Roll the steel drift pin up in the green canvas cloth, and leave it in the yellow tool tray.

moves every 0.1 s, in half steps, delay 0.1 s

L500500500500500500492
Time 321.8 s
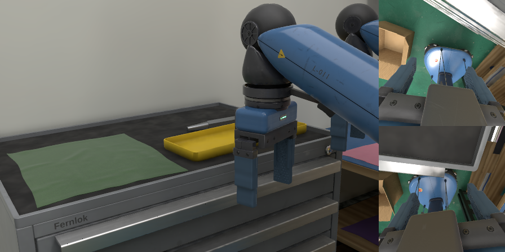C514 R579563454500600500565500576094e643529412 L527563397500600500565500576094e573529336

R500488500502500506500 L500488500504506504500
R498472502509500513500 L498472502509518509483
R496462502511500517500 L498460502511526513500
R496458502512500519500 L498454504513528515481
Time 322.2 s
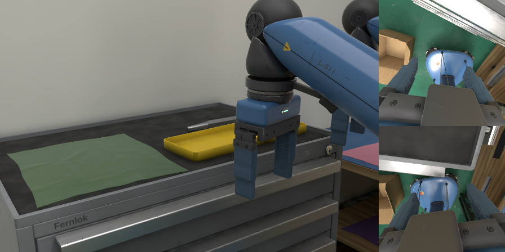C514 R578558454492600505565501576094e645530411 L526558397494600506573500568077e575529335

R498470502509500513500 L496454504515528515500
R498486500504500506500 L496458504513528515500
R498498500 L498472502509520511500
L498488502
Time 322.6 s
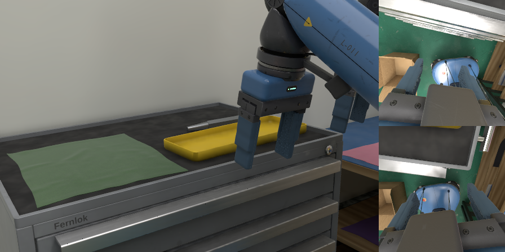C514 R578554454486598510565502576094e647530409 L526550398486598517585503553070e577530332

hold
hold
hold
B502501497
B507504489
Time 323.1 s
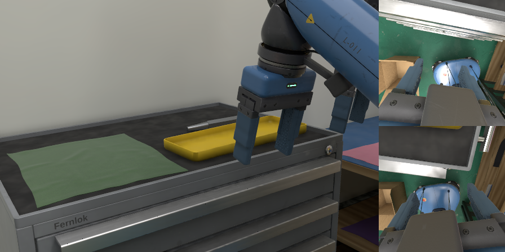C514 R578554454486599509565502576094e647530410 L526549398486597518585503552070e576530332

B514507478
B521511467
B527513459
B531515452
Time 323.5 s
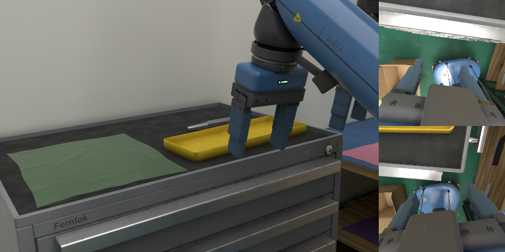C514 R579554460486598511571502571094e643530410 L522549408487597519589503546070e566530340

B534516447
B536517444
B536517443
B535517445
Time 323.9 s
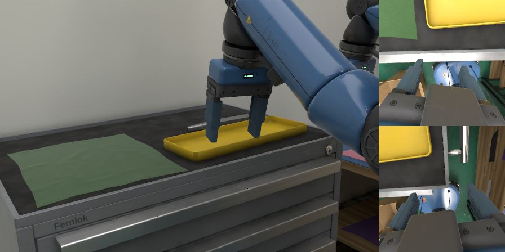C514 R580554473488599513581502558094e636530413 L516549431491597520595503530070e548530356

B532515449
B528513456
B523511464
B517509473
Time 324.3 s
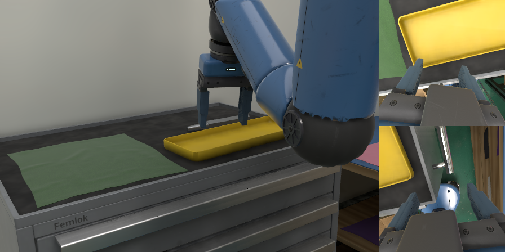C514 R584555484491599514589502546094e631530416 L514550452494598521599502516070e536530372

B510506483
B503502493
hold
hold
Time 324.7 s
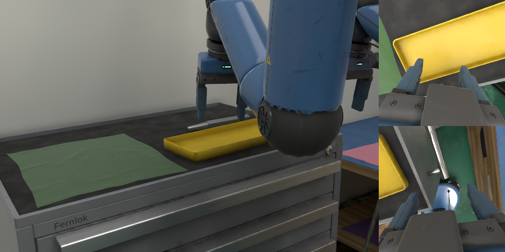C514 R586555487491599514591502542094e630530416 L515550458495598522599503512070e533530376

hold
hold
hold
hold
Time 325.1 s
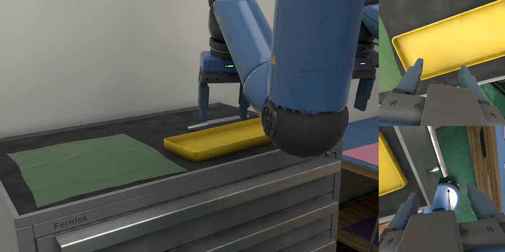C514 R586554486491599515591502542094e630530416 L515549457495597522599503512070e534530375

hold
hold
L502498500500502500500
L499498516498512500500
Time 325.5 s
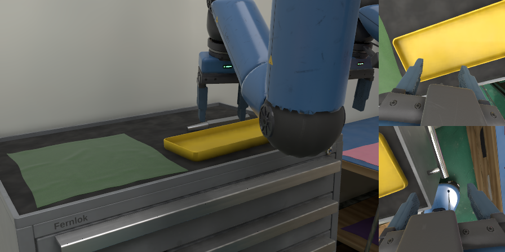C514 R586554486491599515591502542094e630530416 L515549457495597522599503511070e533530376

L495500533496524502500
L493500541494530502500
L493498543492534503500
L494498545492534503500
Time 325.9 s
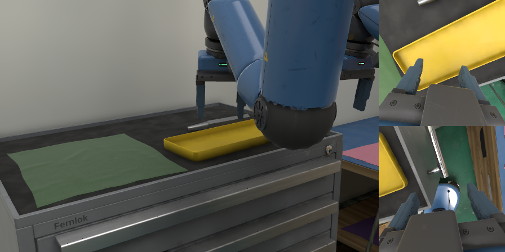C514 R586554486491599515591502542094e630530416 L514549464497598519600504493070e531528385

L496498545494534502500
L495498543494534502500
L493496543494534502500
L494496545494536502500
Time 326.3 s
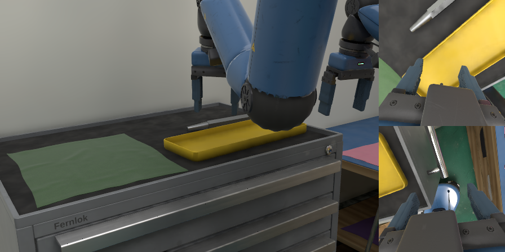C514 R586554486491599515591502542094e630530416 L513549474500599514594505467070e529524397

L494498545494536502500
L493498543494534502500
L493498543494534502500
L493498543494534502500
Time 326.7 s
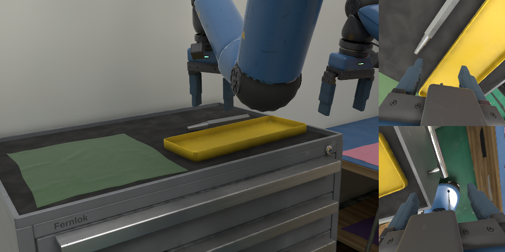C514 R586554486491599515591502542094e630530416 L511549484501600509582504442070e526519408

L493498543494534502500
L494498545494534502500
L494498545494534502500
L493498541494532502500
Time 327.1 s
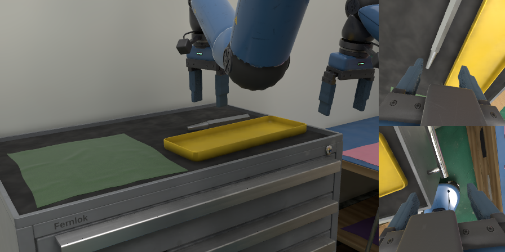C514 R586554486491599515591502542094e630530416 L510549494501600503563502423070e525513419

L493496535494526502500
L495496518498516502500
hold
L500500498
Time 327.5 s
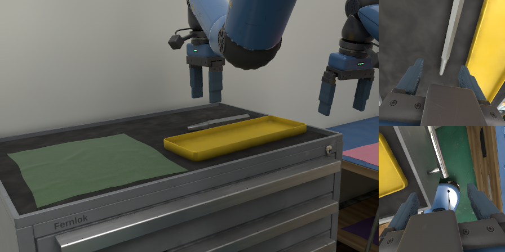C514 R586555487491599514591502542094e630530416 L509548500500600500550500413070e524509424

hold
L502502500500498500494
L512510505
L525520510500500500481
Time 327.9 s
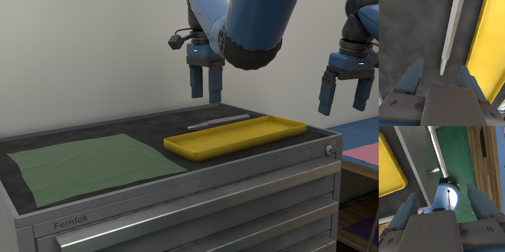C514 R586554486491599515591502542094e630530416 L509549500500600500550500414069e525509424

L539532515
L547540516500500500494
L541546513
L527546508
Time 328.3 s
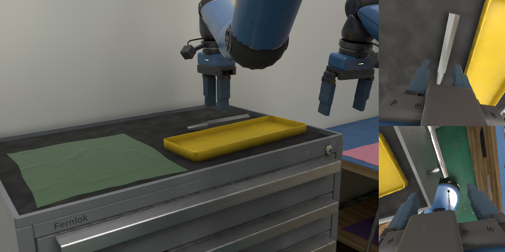C514 R586554486491599515591502542094e630530416 L518556503500600500550500413045e529508425

L512540503
L504532502
L500518500
hold
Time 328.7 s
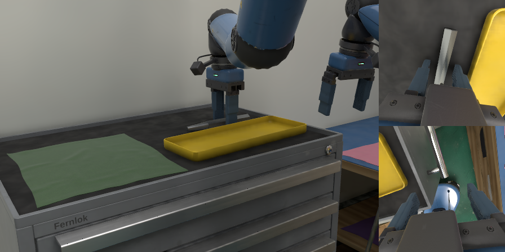C514 R586554486491599515591502542094e630530416 L521565504500600500550500413045e529509424

hold
L500500500500500500460
L500500500500500500460
L500500500500500500460
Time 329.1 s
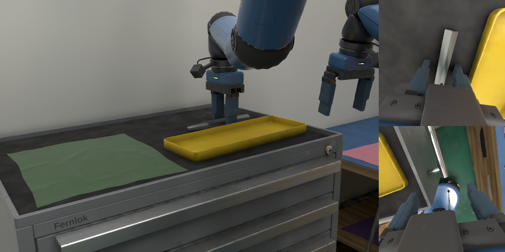C514 R586554486491599515591502542094e630530416 L521565504500600500550500413043e529509424

L500500500500500500460
L500500498500500500472
hold
hold
hold
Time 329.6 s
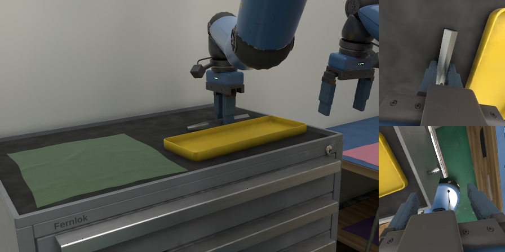C514 R586554486491599514591502542094e630530416 L521565504500600500550500413022e529509424

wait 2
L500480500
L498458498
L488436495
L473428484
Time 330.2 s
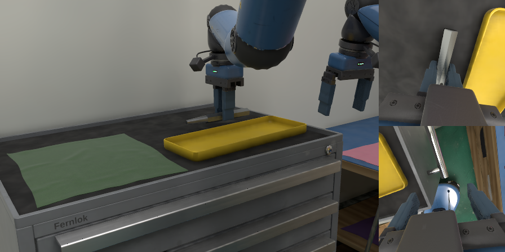C514 R586555487491599514591502542094e630530416 L519557503500600500550500413022e529509424

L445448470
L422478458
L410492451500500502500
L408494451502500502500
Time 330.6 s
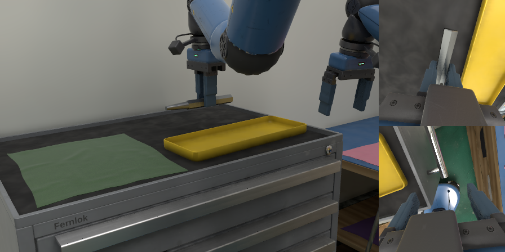C514 R586554486491599514591502542094e630530416 L504551495500600500550501413022e523512420

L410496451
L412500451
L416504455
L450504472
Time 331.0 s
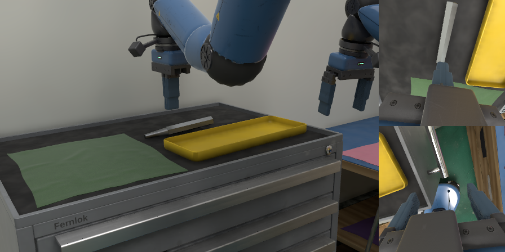C514 R586554486491599515591502542094e630530416 L484550485500600501550501413000e515514414

hold
hold
L513504509500500500513
L525508516500500500537
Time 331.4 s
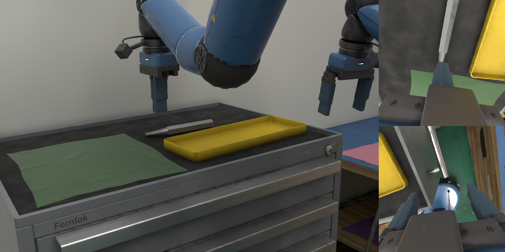C514 R586554486491599514591502542094e630530416 L483551484500600501550501413000e515514413

L540512525498500500500
L549514530498498500540
L542514527498498498531
L532510521
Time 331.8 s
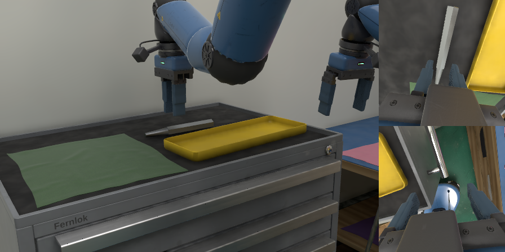C514 R586554486491599515591502542094e630530416 L492554490500600500551500414048e518513417

L517504511
hold
L500500498
hold
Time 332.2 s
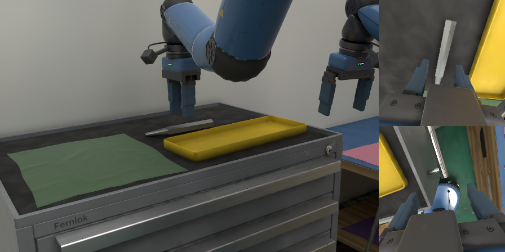C514 R586554486491599515591502542094e630530416 L494555491500600500551500414050e519512417

L502502500500500500497
L508510505
L515520509500500500495
L515530507
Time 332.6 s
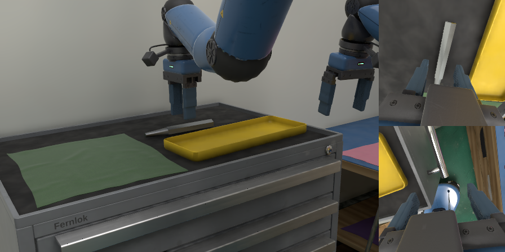C514 R586554486491599515591502542094e630530416 L496557493500600500551499414045e519512418

L510538503
L504536502
L500528500
L500516500
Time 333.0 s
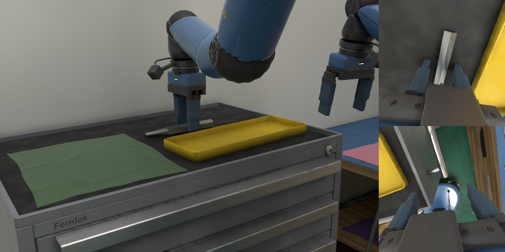C514 R586554486491599515591502542094e630530416 L497565493500600499551499414045e520513417

hold
hold
L500498500500500500460
L500500498500500500460
L500500498500500500460
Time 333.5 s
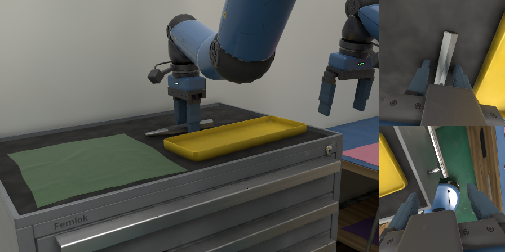C514 R586554486491599515591502542094e630530416 L497566493500600500551499414045e520513417

hold
L500498500500500500469
hold
hold
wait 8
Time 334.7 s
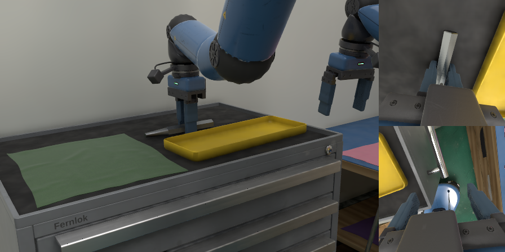C514 R586554486491599515591502542094e630530416 L497566493500600499551499414022e520513417

L500478500
L500458498
L490438495
L477430486
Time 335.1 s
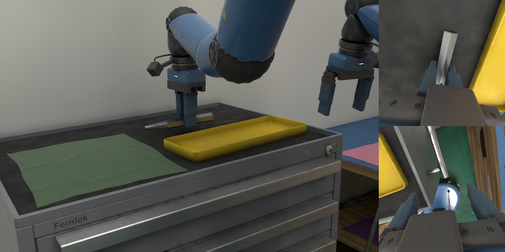C514 R586555486491599514591502542094e630530416 L497558492500600500551499414022e520513417

L452446472500502500500
L426476458
L414492451
L412496451
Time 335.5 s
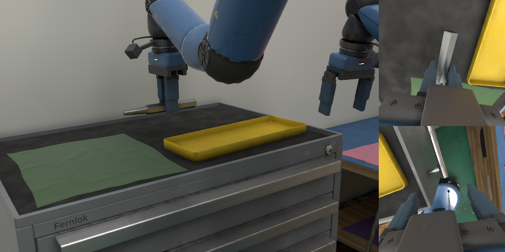C514 R586554486491599514591502542094e630530416 L482551485501600500550499413022e514513414

L414498451500500502500
L416502451
L416506453
L416510453
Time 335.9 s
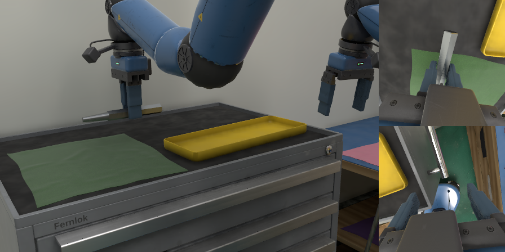C514 R586554486491599514591502542094e630530416 L463552474500600500550500413022e506513410

L418510455500502500500
L424510458
L439508465
L458504475
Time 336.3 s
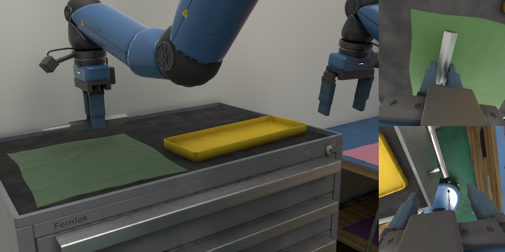C514 R586554486491599515591502542094e630530416 L446555465501600500549499413022e499512407

L481498488500500502500
L496496496
hold
hold
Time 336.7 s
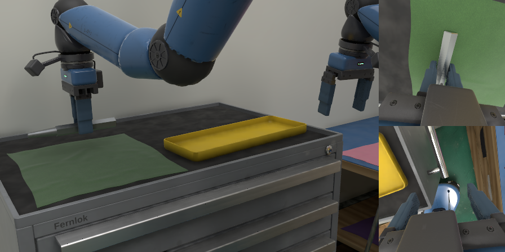C514 R586554486491599514591502542094e630530416 L443556463500600500549500413022e498511406

L506506498
L510518495
L511528493
L513532493
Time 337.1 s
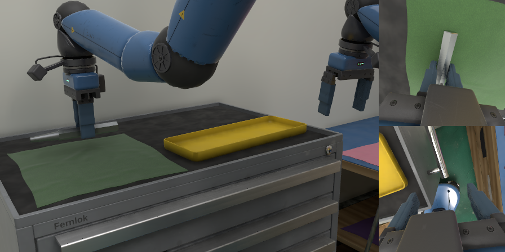C514 R586554486491599514591502542094e630530416 L445560463500600500549500413022e499513405

L510528495
L504522500500500500525
hold
L500502500
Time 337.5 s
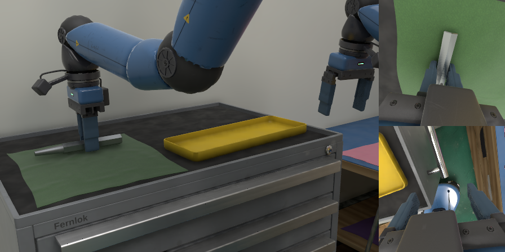C514 R586554486491599514591502542094e630530416 L446565462500600500549500413022e500514404

hold
hold
hold
hold
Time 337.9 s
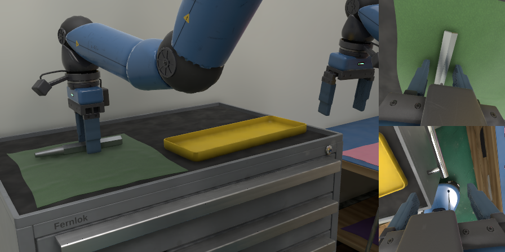C514 R586554486491599515591502542094e630530416 L446565462500600500549500413047e500514404

hold
hold
L502480500
L498464502
L481460516
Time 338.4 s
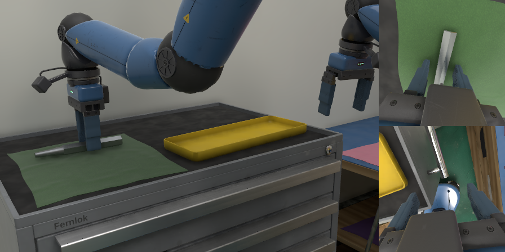C514 R586554486491599515591502542094e630530416 L446561462500600500549500413047e500513404

L464468529
L451486540
L449508540
L468528527
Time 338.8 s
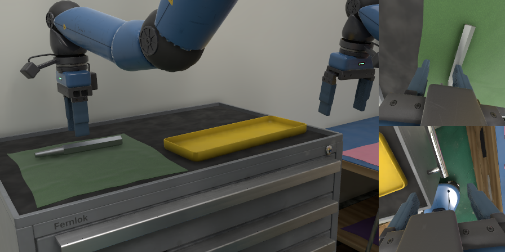C514 R586554486491599515591502542094e630530416 L437558470501600499549499413047e491504413

L489540509
L500536500
L502524498
L502512498
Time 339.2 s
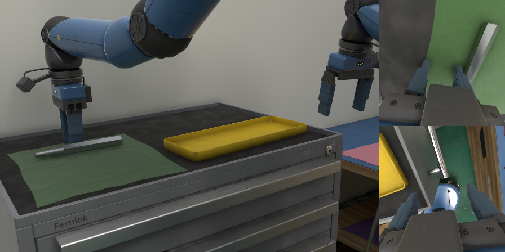C514 R586554486491599515591502542094e630530416 L435566471500600500549500413047e490502414

hold
L500506500
hold
L500506498500500500490
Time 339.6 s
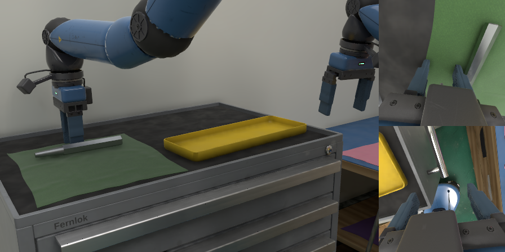C514 R586554486491599515591502542094e630530416 L435566471500600500549500413047e490502414

L502504498500500500490
L502502496498500500490
L503502494
L503502494500500500490
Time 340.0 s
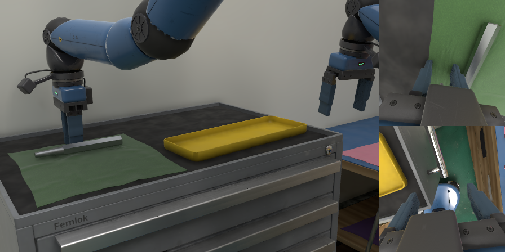C514 R586555486491599514591502542094e630530416 L435566471500600500549500413037e491503413

L503502494500500498490
L503502492500500498490
L503502492
L503502494500500500490
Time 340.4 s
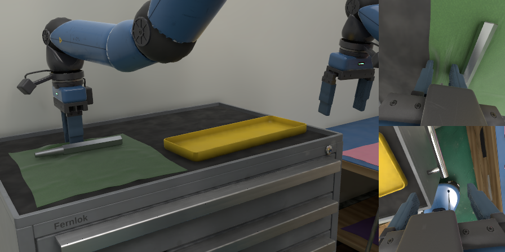C514 R586554486491599515591502542094e630530416 L436566470500600500549500413027e491504412

L504502496500500500490
L503502494498500500490
L504502496498500500492
L502502498500500500492
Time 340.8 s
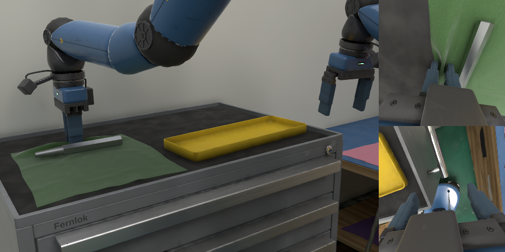C514 R586554486491599515591502542094e630530416 L437566469500600500549500413008e492505411

L500502498500500500495
hold
L500502500
hold
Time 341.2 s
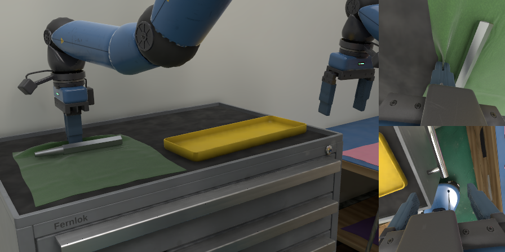C514 R586554486491599515591502542094e630530416 L437566469500600500549500413002e492505411

hold
L503486494
L507470487
L510460481
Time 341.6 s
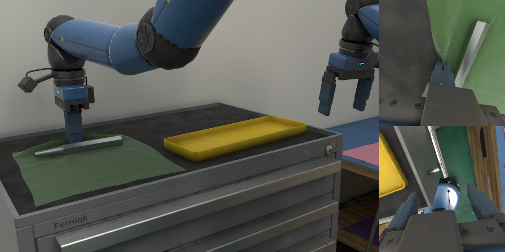C514 R586555486491599514591502542094e630530416 L437563468499600500549500413002e493507410

L516460473
L523474460
L528488452
L530494449502500500500
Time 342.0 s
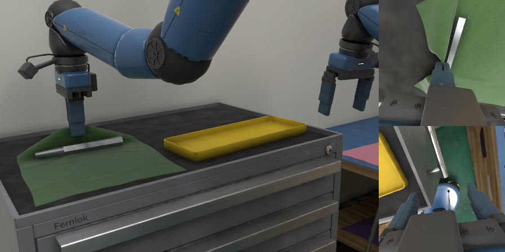C514 R586554486491599514591502542094e630530416 L442557459499600500549500413002e498513404

L530498449
L528504450
L526510454
L523518462
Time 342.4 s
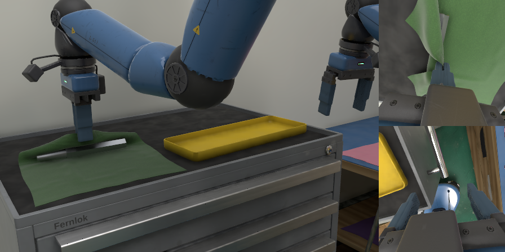C514 R586554486491599514591502542094e630530416 L448557448499600501549501413002e505520395

L518524470498500500500
L512528477
L510526481498500498518
L507516487
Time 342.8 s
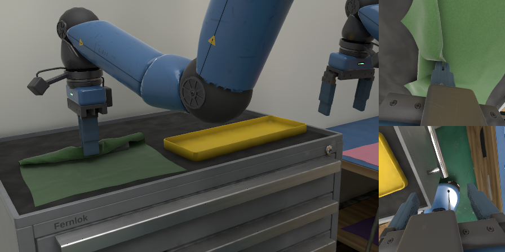C514 R586554486491599515591502542094e630530416 L451563443500600500549500413002e509523390

L503506494
hold
hold
hold
hold
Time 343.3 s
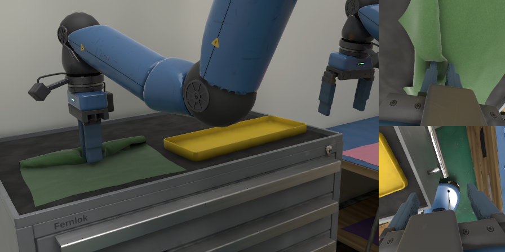C514 R586554486491599515591502542094e630530416 L452564442500600500549500413020e509523390

L498482500504500504500
L498464502507496507506
L497458512507480507500
L494464527506462505508
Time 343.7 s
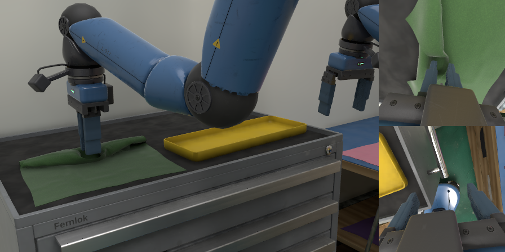C514 R586554486491599515591502542094e630530416 L451558443496600504555505416020e510523390

L491478539506444502500
L490494549504430496511
L490502551502424494500
L490504547502426494500
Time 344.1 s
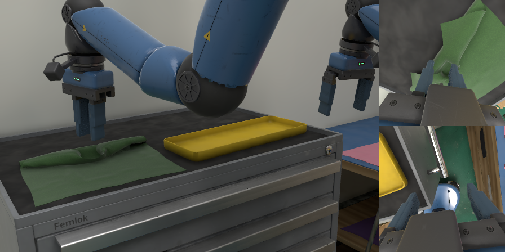C514 R586554486491599515591502542094e630530416 L449555453495600504588506453031e506520396

L493514533502448496500
L497522518502470498500
L500520504
L503516494500496500500
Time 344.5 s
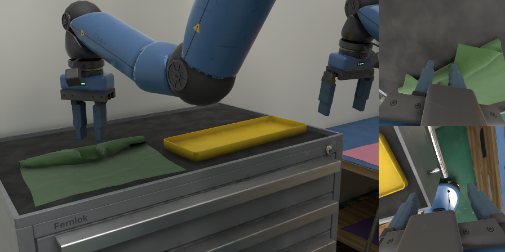C514 R586554486491599515591502542094e630530416 L448559458496600503597504478031e504518399

L509510483
L516504475
L523506462
L526506452
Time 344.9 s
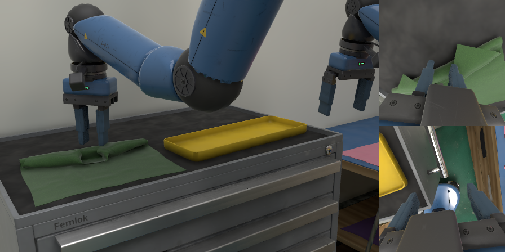C514 R586554486491599515591502542094e630530416 L451560453496600503598504479031e507521395

L530506447
L532506445
L532506445
L530506449
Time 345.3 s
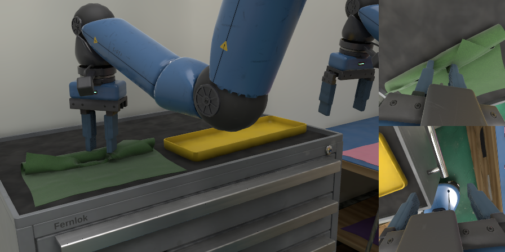C514 R586554486491599515591502542094e630530416 L458560442496600504598505479031e515525386

L523506460
L516504471
L509494483
L503484492500502500500
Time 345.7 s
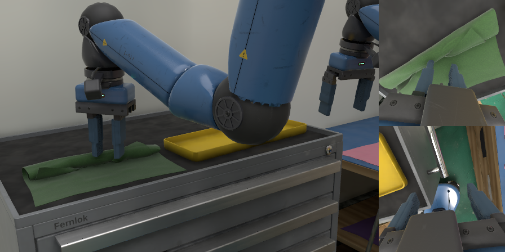C514 R586554486491599515591502542094e630530416 L461560435496600504598505479031e519527382

L497480506504502504500
L490482519507500507500
L481484534
L477490542
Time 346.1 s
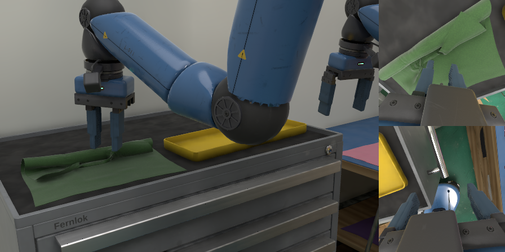C514 R586554486491599515591502542094e630530416 L459556439492599507597509479031e517527384

L477494538498500498500
L482498528
L491498515
hold
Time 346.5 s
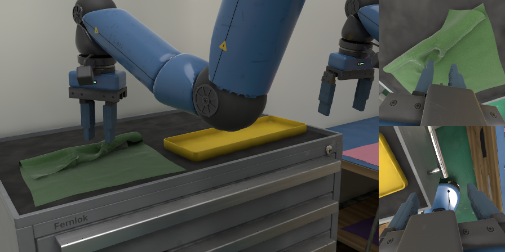C514 R586555487491599514591502542094e630530416 L455555446493600506597508479031e512524389

L502498500500500500500
hold
hold
L491500515498502498500
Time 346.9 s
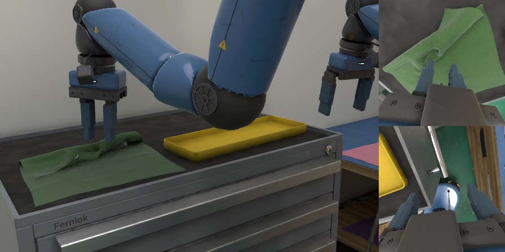C514 R586554486491599515591502542094e630530416 L455555446493600506597508479031e512524389

L481502532496502494500
L472502550493504493500
L469504559493504493500
L476514544496504494500
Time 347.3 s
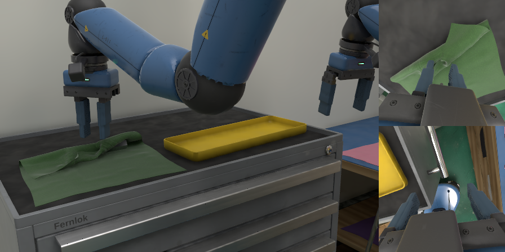C514 R586554486491599515591502542094e630530416 L450556455499600501597502476031e504518399

L488522523498502496500
L498522506
L503514494
L509508483
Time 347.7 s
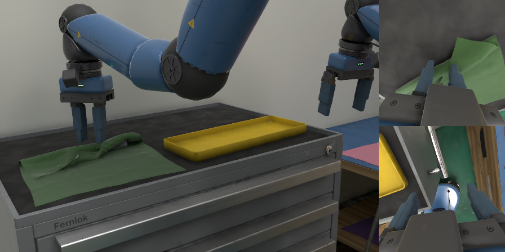C514 R586554486491599515591502542094e630530416 L448560458500600500597500475031e502516401

L514504475
L514504473
L512504475
L512502475
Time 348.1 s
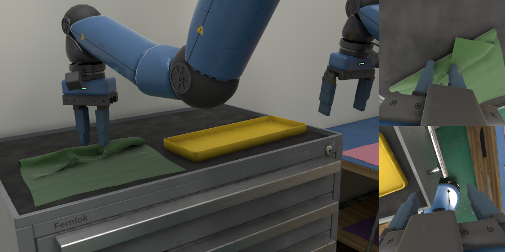C514 R586554486491599515591502542094e630530416 L451560453500600500597500475031e505519397

L510500477
L509492483
L503482494
L495478508502500504500
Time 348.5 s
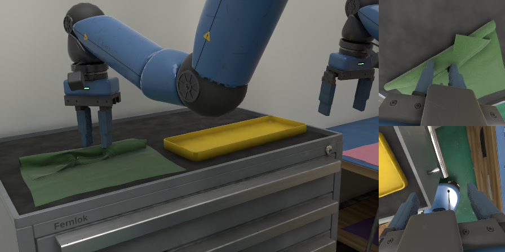C514 R586554486491599515591502542094e630530416 L453558450500600500597500475031e507521395

L488480521504500506500
L484486529506500505500
L484492529504500506500
L491498517502500504500
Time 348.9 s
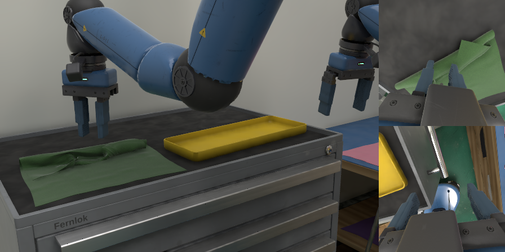C514 R586554486491599515591502542094e630530416 L450555455496600504597505475031e505519398

L497498506
hold
hold
L500512502500498500500
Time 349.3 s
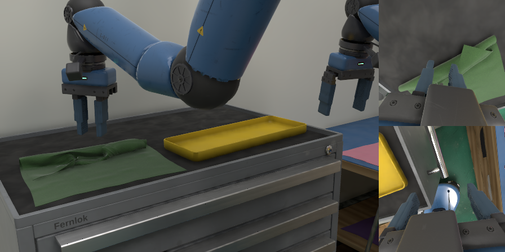C514 R586554486491599515591502542094e630530416 L449555456495600504597506475031e505519398

L498524504500496500500
L498524500500496500500
L502518494
L509510483
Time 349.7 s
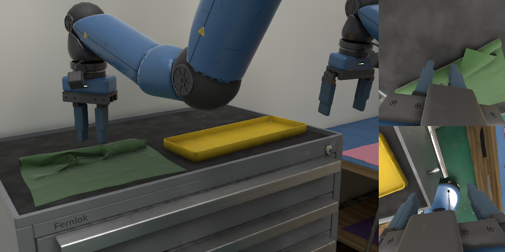C514 R586554486491599514591502542094e630530416 L449560456495600504597506478031e506519397

L516504473
L521504460
L526506452
L530506447500500500500
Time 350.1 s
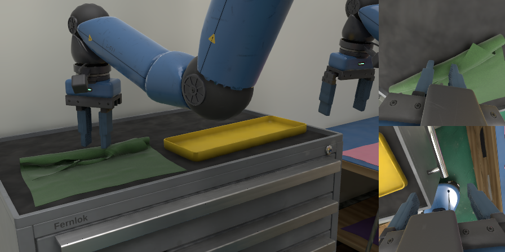C514 R586554486491599515591502542094e630530416 L454560449495600505597506478031e511523391

L530508447
L526508454
L523508460
L514506477
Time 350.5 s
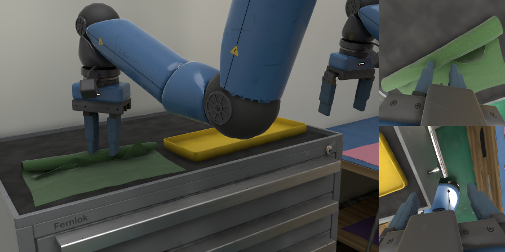C514 R586554486491599515591502542094e630530416 L459560439494600505597507478032e517527383

hold
hold
hold
L505506492
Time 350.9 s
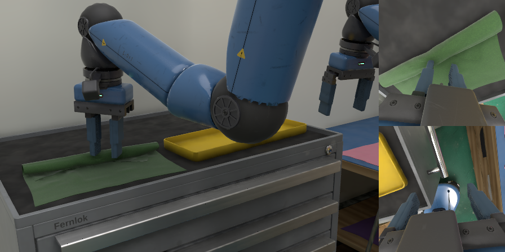C514 R586554486491599515591502542094e630530416 L459560438494600505597507478031e518527383

L511504483
L512500479
L512494479
L510486481
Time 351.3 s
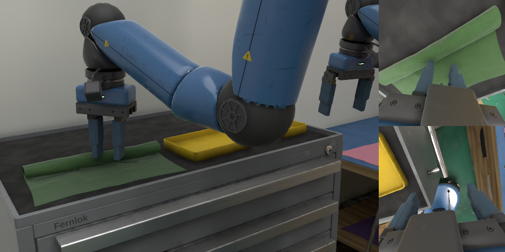C514 R586554486491599515591502542094e630530416 L462560434495600505597506478031e520528380

L507482487500500500500
L498482504502500504500
L488482523507500507500
L477486540504500504500
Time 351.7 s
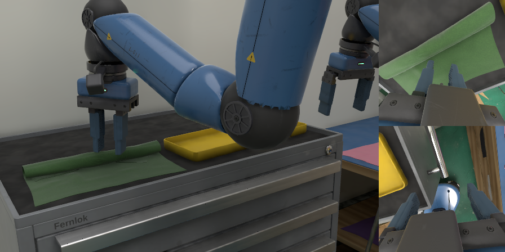C514 R586554486491599515591502542094e630530416 L461556434492599507597510478031e520528380

L472494548498500498500
L476498546
L483500536498500498500
L491500517
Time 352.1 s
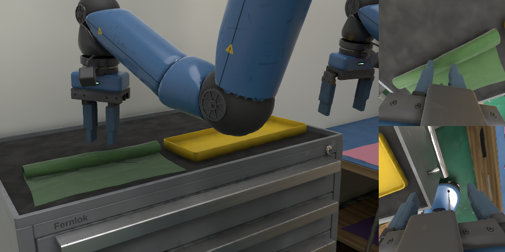C514 R586555486491599514591502542094e630530416 L456555444493600505597508478031e514525388

hold
L502498498
hold
L500502500
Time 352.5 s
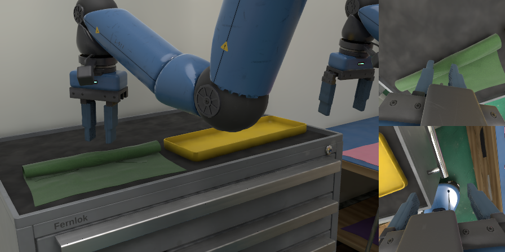C514 R586554486491599515591502542094e630530416 L456555444493600506597508478031e513524388

L498512502
L496522504500502500500
L500522500
L503516494
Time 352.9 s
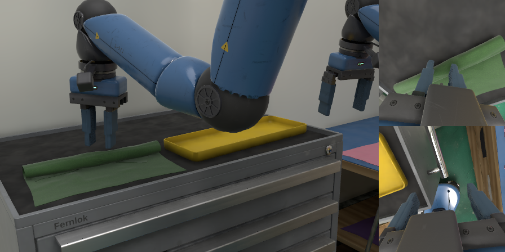C514 R586554486491599514591502542094e630530416 L456559445493600506597508477031e514525388

L509510483
L516506473
L523508460
L528508448
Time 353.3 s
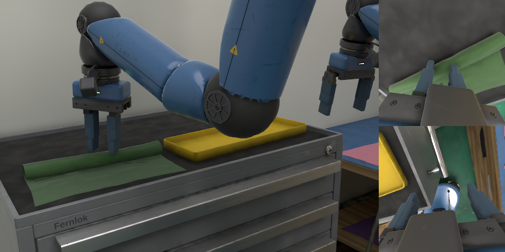C514 R586554486491599515591502542094e630530416 L459560439493600506597508477031e517527383

L529510443
L530510445
L524506456
L516502471
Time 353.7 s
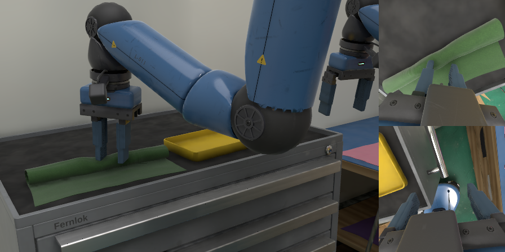C514 R586554486491599515591502542094e630530416 L465560428493600506597509477031e525529375

L509494483
L503484494
L495478508502500502500
L488478521504500506500
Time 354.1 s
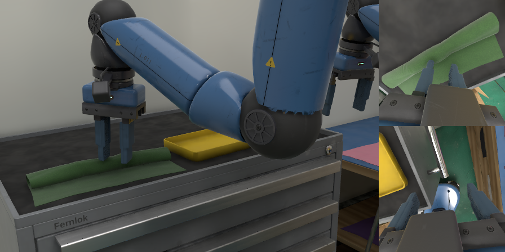C514 R586554486491599515591502542094e630530416 L465558427493599507597509477031e526529375

L483484534504500506500
L477490542500500502500
L479494540
L484496529
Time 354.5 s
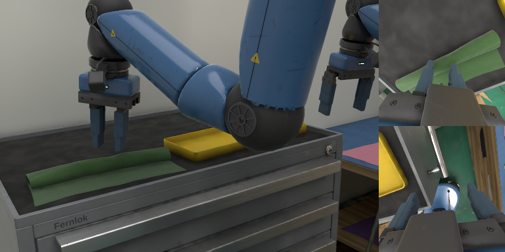C514 R586554486491599515591502542094e630530416 L461555435490599508597511477031e520528380

L491498515
hold
hold
hold
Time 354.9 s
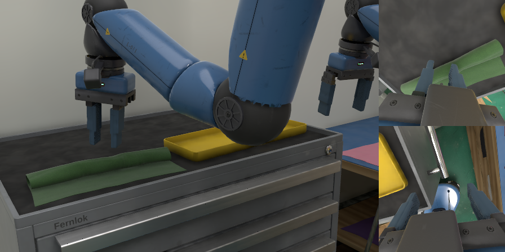C514 R586554486491599515591502542094e630530416 L460555437490599508597511477031e519527382

L500512500498500498500
L500526502
L502524500498500498500
L503518494
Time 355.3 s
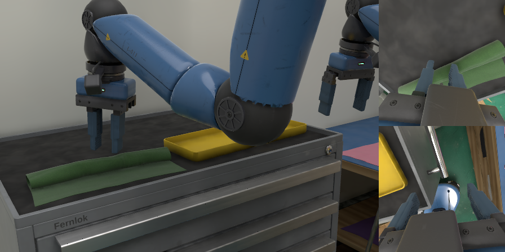C514 R586554486491599514591502542094e630530416 L460559437492599506597509477031e520527381

L509508483
L516506471
L521508460
L524508454
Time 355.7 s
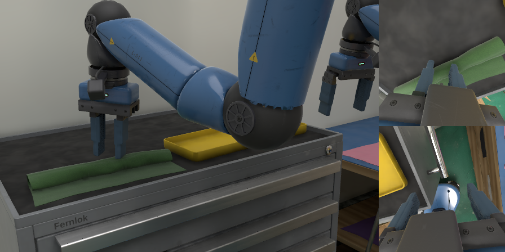C514 R586554486491599515591502542094e630530416 L463559432492599506597510477031e523529377

L526510450
L528514450
L528512448
L526510450
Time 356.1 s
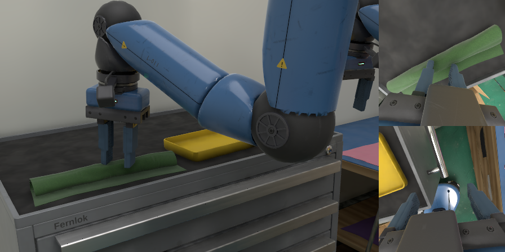C514 R586554486491599515591502542094e630530416 L469560421491599507597510477031e531530369

L523508460
L516504473
L509496485
L503486494
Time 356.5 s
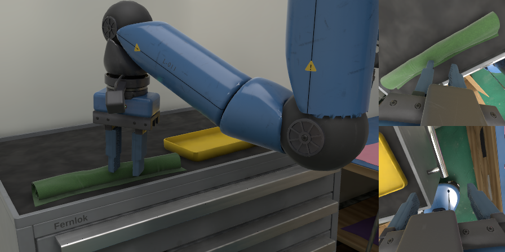C514 R586554486491599515591502542094e630530416 L472560415491599506597510477031e536530365

L495476506502504504500
L489474517505514508508
L490482519501536510500
L491490517497558510514
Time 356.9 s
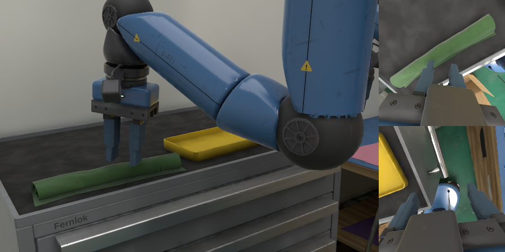C514 R586554486491599515591502542094e630530416 L471555417488599509592515464031e535530367

L493496515493568509500
L493498515493572509510
L493498513493568507500
L493498513493560507500
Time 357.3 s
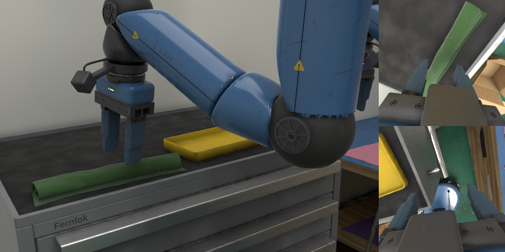C514 R586554486491599515591502542094e630530416 L469555420487599511561516422051e533530368

L497498508496536504500
L500498502500512502500
hold
L500500498500500500500
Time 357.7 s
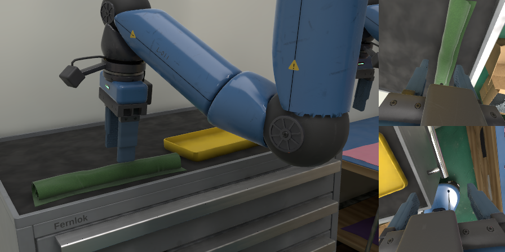C514 R586554486491599515591502542094e630530416 L469554422487598511547516413051e532530369

hold
L500502500
L500512502496500494500
L500524504491502491500
L500530502491502489500
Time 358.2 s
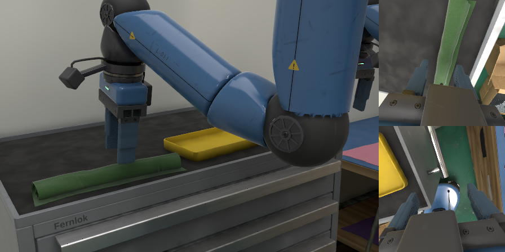C514 R586554486491599515591502542094e630530416 L469556422489599509547513412051e531530370

L502532500489500487500
L504532498489500487500
L504526498491500491500
L502514498496500494500
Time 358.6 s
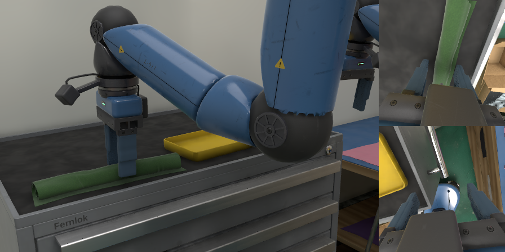C514 R586554486491599515591502542094e630530416 L469564422499600501547502412051e528530372

hold
hold
L500500498500500500460
L500500500500500500460
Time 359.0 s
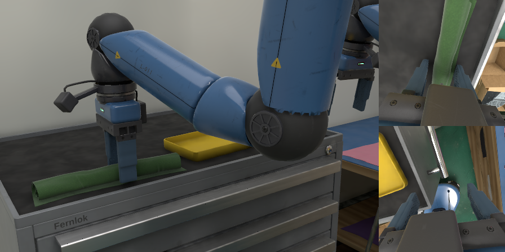C514 R586554486491599515591502542094e630530416 L469565421500600500547500412051e528530373

L500500500500500500460
L500500500500500500460
hold
hold
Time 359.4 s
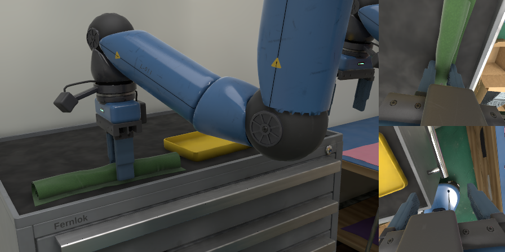C514 R586554486491599515591502542094e630530416 L469565421500600500547500412026e528530373

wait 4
L498482502504500506500
L496462502511500513500
L496442504516500519500
L503426508518500523500
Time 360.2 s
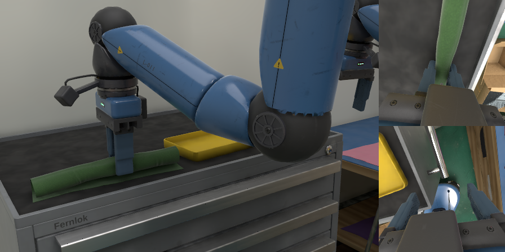C514 R586555486491599514591502542094e630530416 L468560422494600505547507412026e530530371

L522430524520498518500
L545450538517498511500
L564472551510498503500
L577490558508498495500
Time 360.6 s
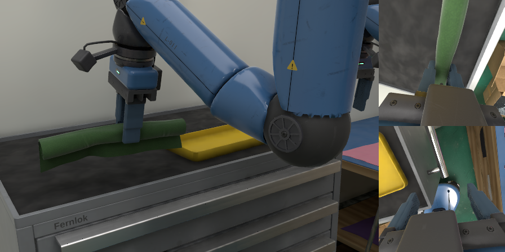C514 R586554486491599515591502542094e630530416 L475547428482597518546524414026e534530368

L579498562507498491500
L579500562505498492500
L581498560505498492500
L581498560503498492500
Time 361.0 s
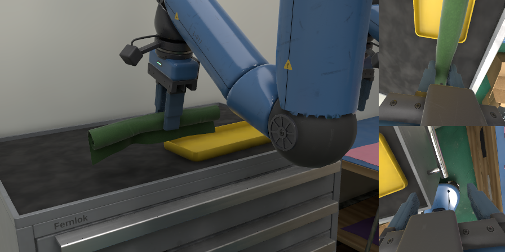C514 R586554486491599515591502542094e630530416 L493547442487597521549525416026e534530369

L581500560501498490500
L581502560501498490500
L579502560499496492500
L579502560499496492500
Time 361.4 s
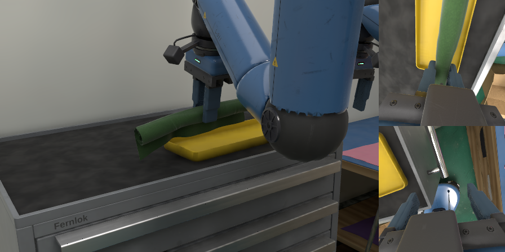C514 R586554486491599515591502542094e630530416 L511547455493597522552523417026e533530376

L579502558499498490500
L573502552499498492500
L558500541500498494500
L538500527
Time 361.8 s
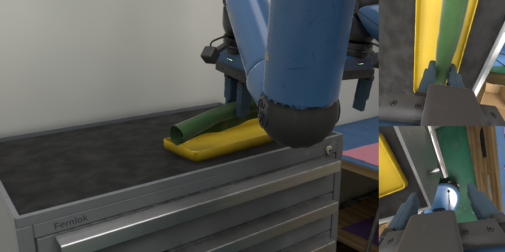C514 R586554486491599515591502542094e630530416 L527548467497598521555519418026e534528385

L519498512500500498500
L506496503500500498500
hold
hold
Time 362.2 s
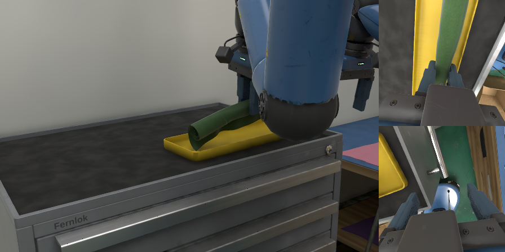C514 R586554486491599514591502542094e630530416 L531549469499598521555518418026e535528386

hold
hold
L504518502494498500500
L508536503486496499500
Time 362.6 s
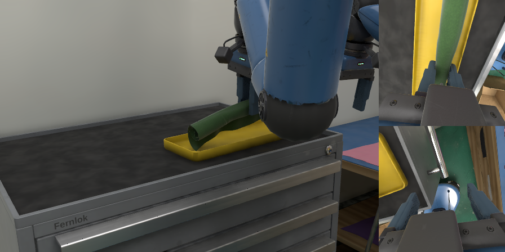C514 R586554486491599515591502542094e630530416 L531550470499598519556516419026e535528387

L503542512482496497500
L494540521482498497500
L484532525484500499500
L480524528486500501500
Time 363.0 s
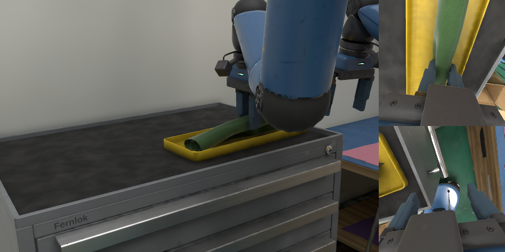C514 R586554486491599515591502542094e630530416 L530560474500600505557504418026e534526394

L484520521490500501500
L489518513494500500519
L495510506
hold
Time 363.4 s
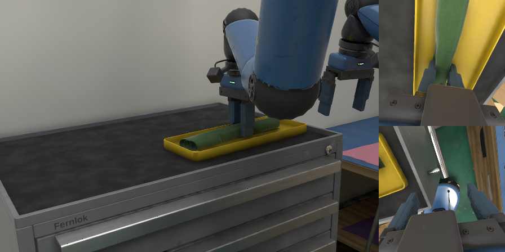C514 R586554486491599515591502542094e630530416 L527563477500600500557500418028e533523400

L500502498
hold
hold
hold
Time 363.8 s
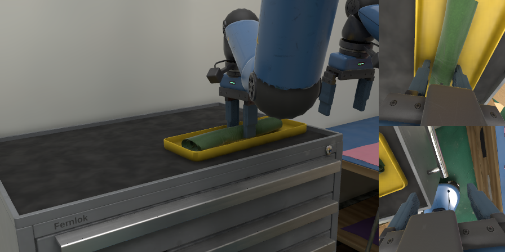C514 R586555486491599514591502542094e630530416 L527564477500600500557500418045e533524400

hold
L500484500506500500500
L500466502512500501500
L500450504516500501500
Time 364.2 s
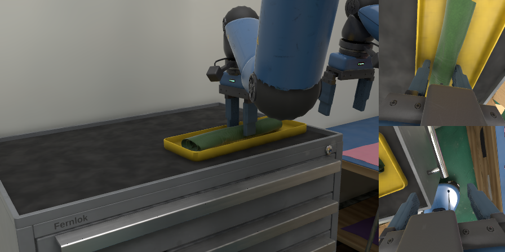C514 R586554486491599514591502542094e630530416 L527560477500600504557504418045e533524398

L500440502518500501512
L500434498522500502500
L500428494526500502528
L501424490528500502500
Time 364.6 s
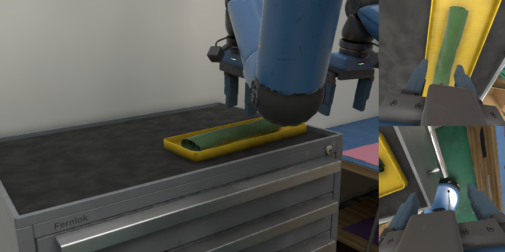C514 R586555486491599514591502542094e630530416 L527546477499598521557518420067e533526394

L501428488528500502513
L501442490522500502500
L500458494516500503500
L500478498
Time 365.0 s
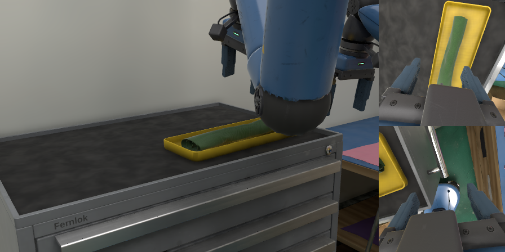C514 R586554486491599515591502542094e630530416 L527533475497592538557533425080e534527389

hold
hold
hold
hold
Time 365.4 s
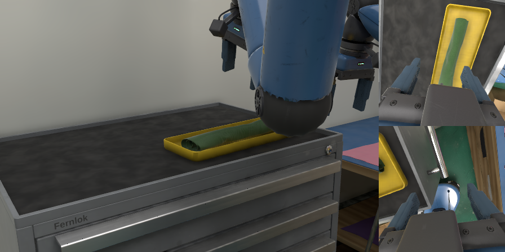C514 R586554486491599515591502542094e630530416 L527532475497592539557533425080e534527389

hold
hold
hold
L500502500
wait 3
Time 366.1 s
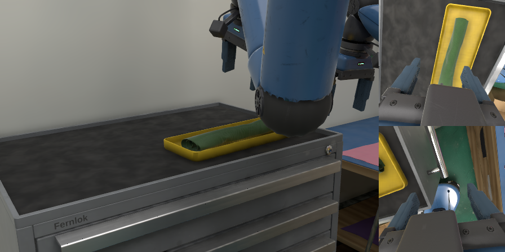C514 R586554486491599514591502542094e630530416 L527532475497592539557533425080e534527389

hold
hold
hold
hold
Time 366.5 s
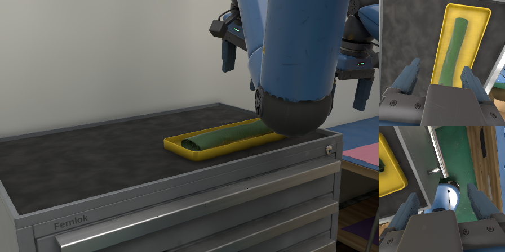C514 R586554486491599515591502542094e630530416 L527532475497592539557533425080e534527389

hold
hold
hold
hold
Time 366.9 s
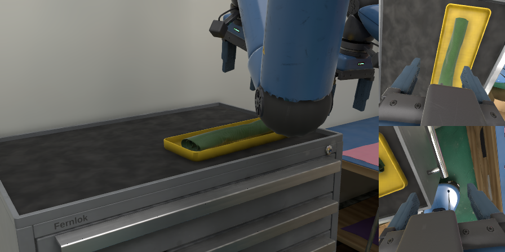C514 R586554486491599515591502542094e630530416 L527532475497592539557533425080e534527389

done
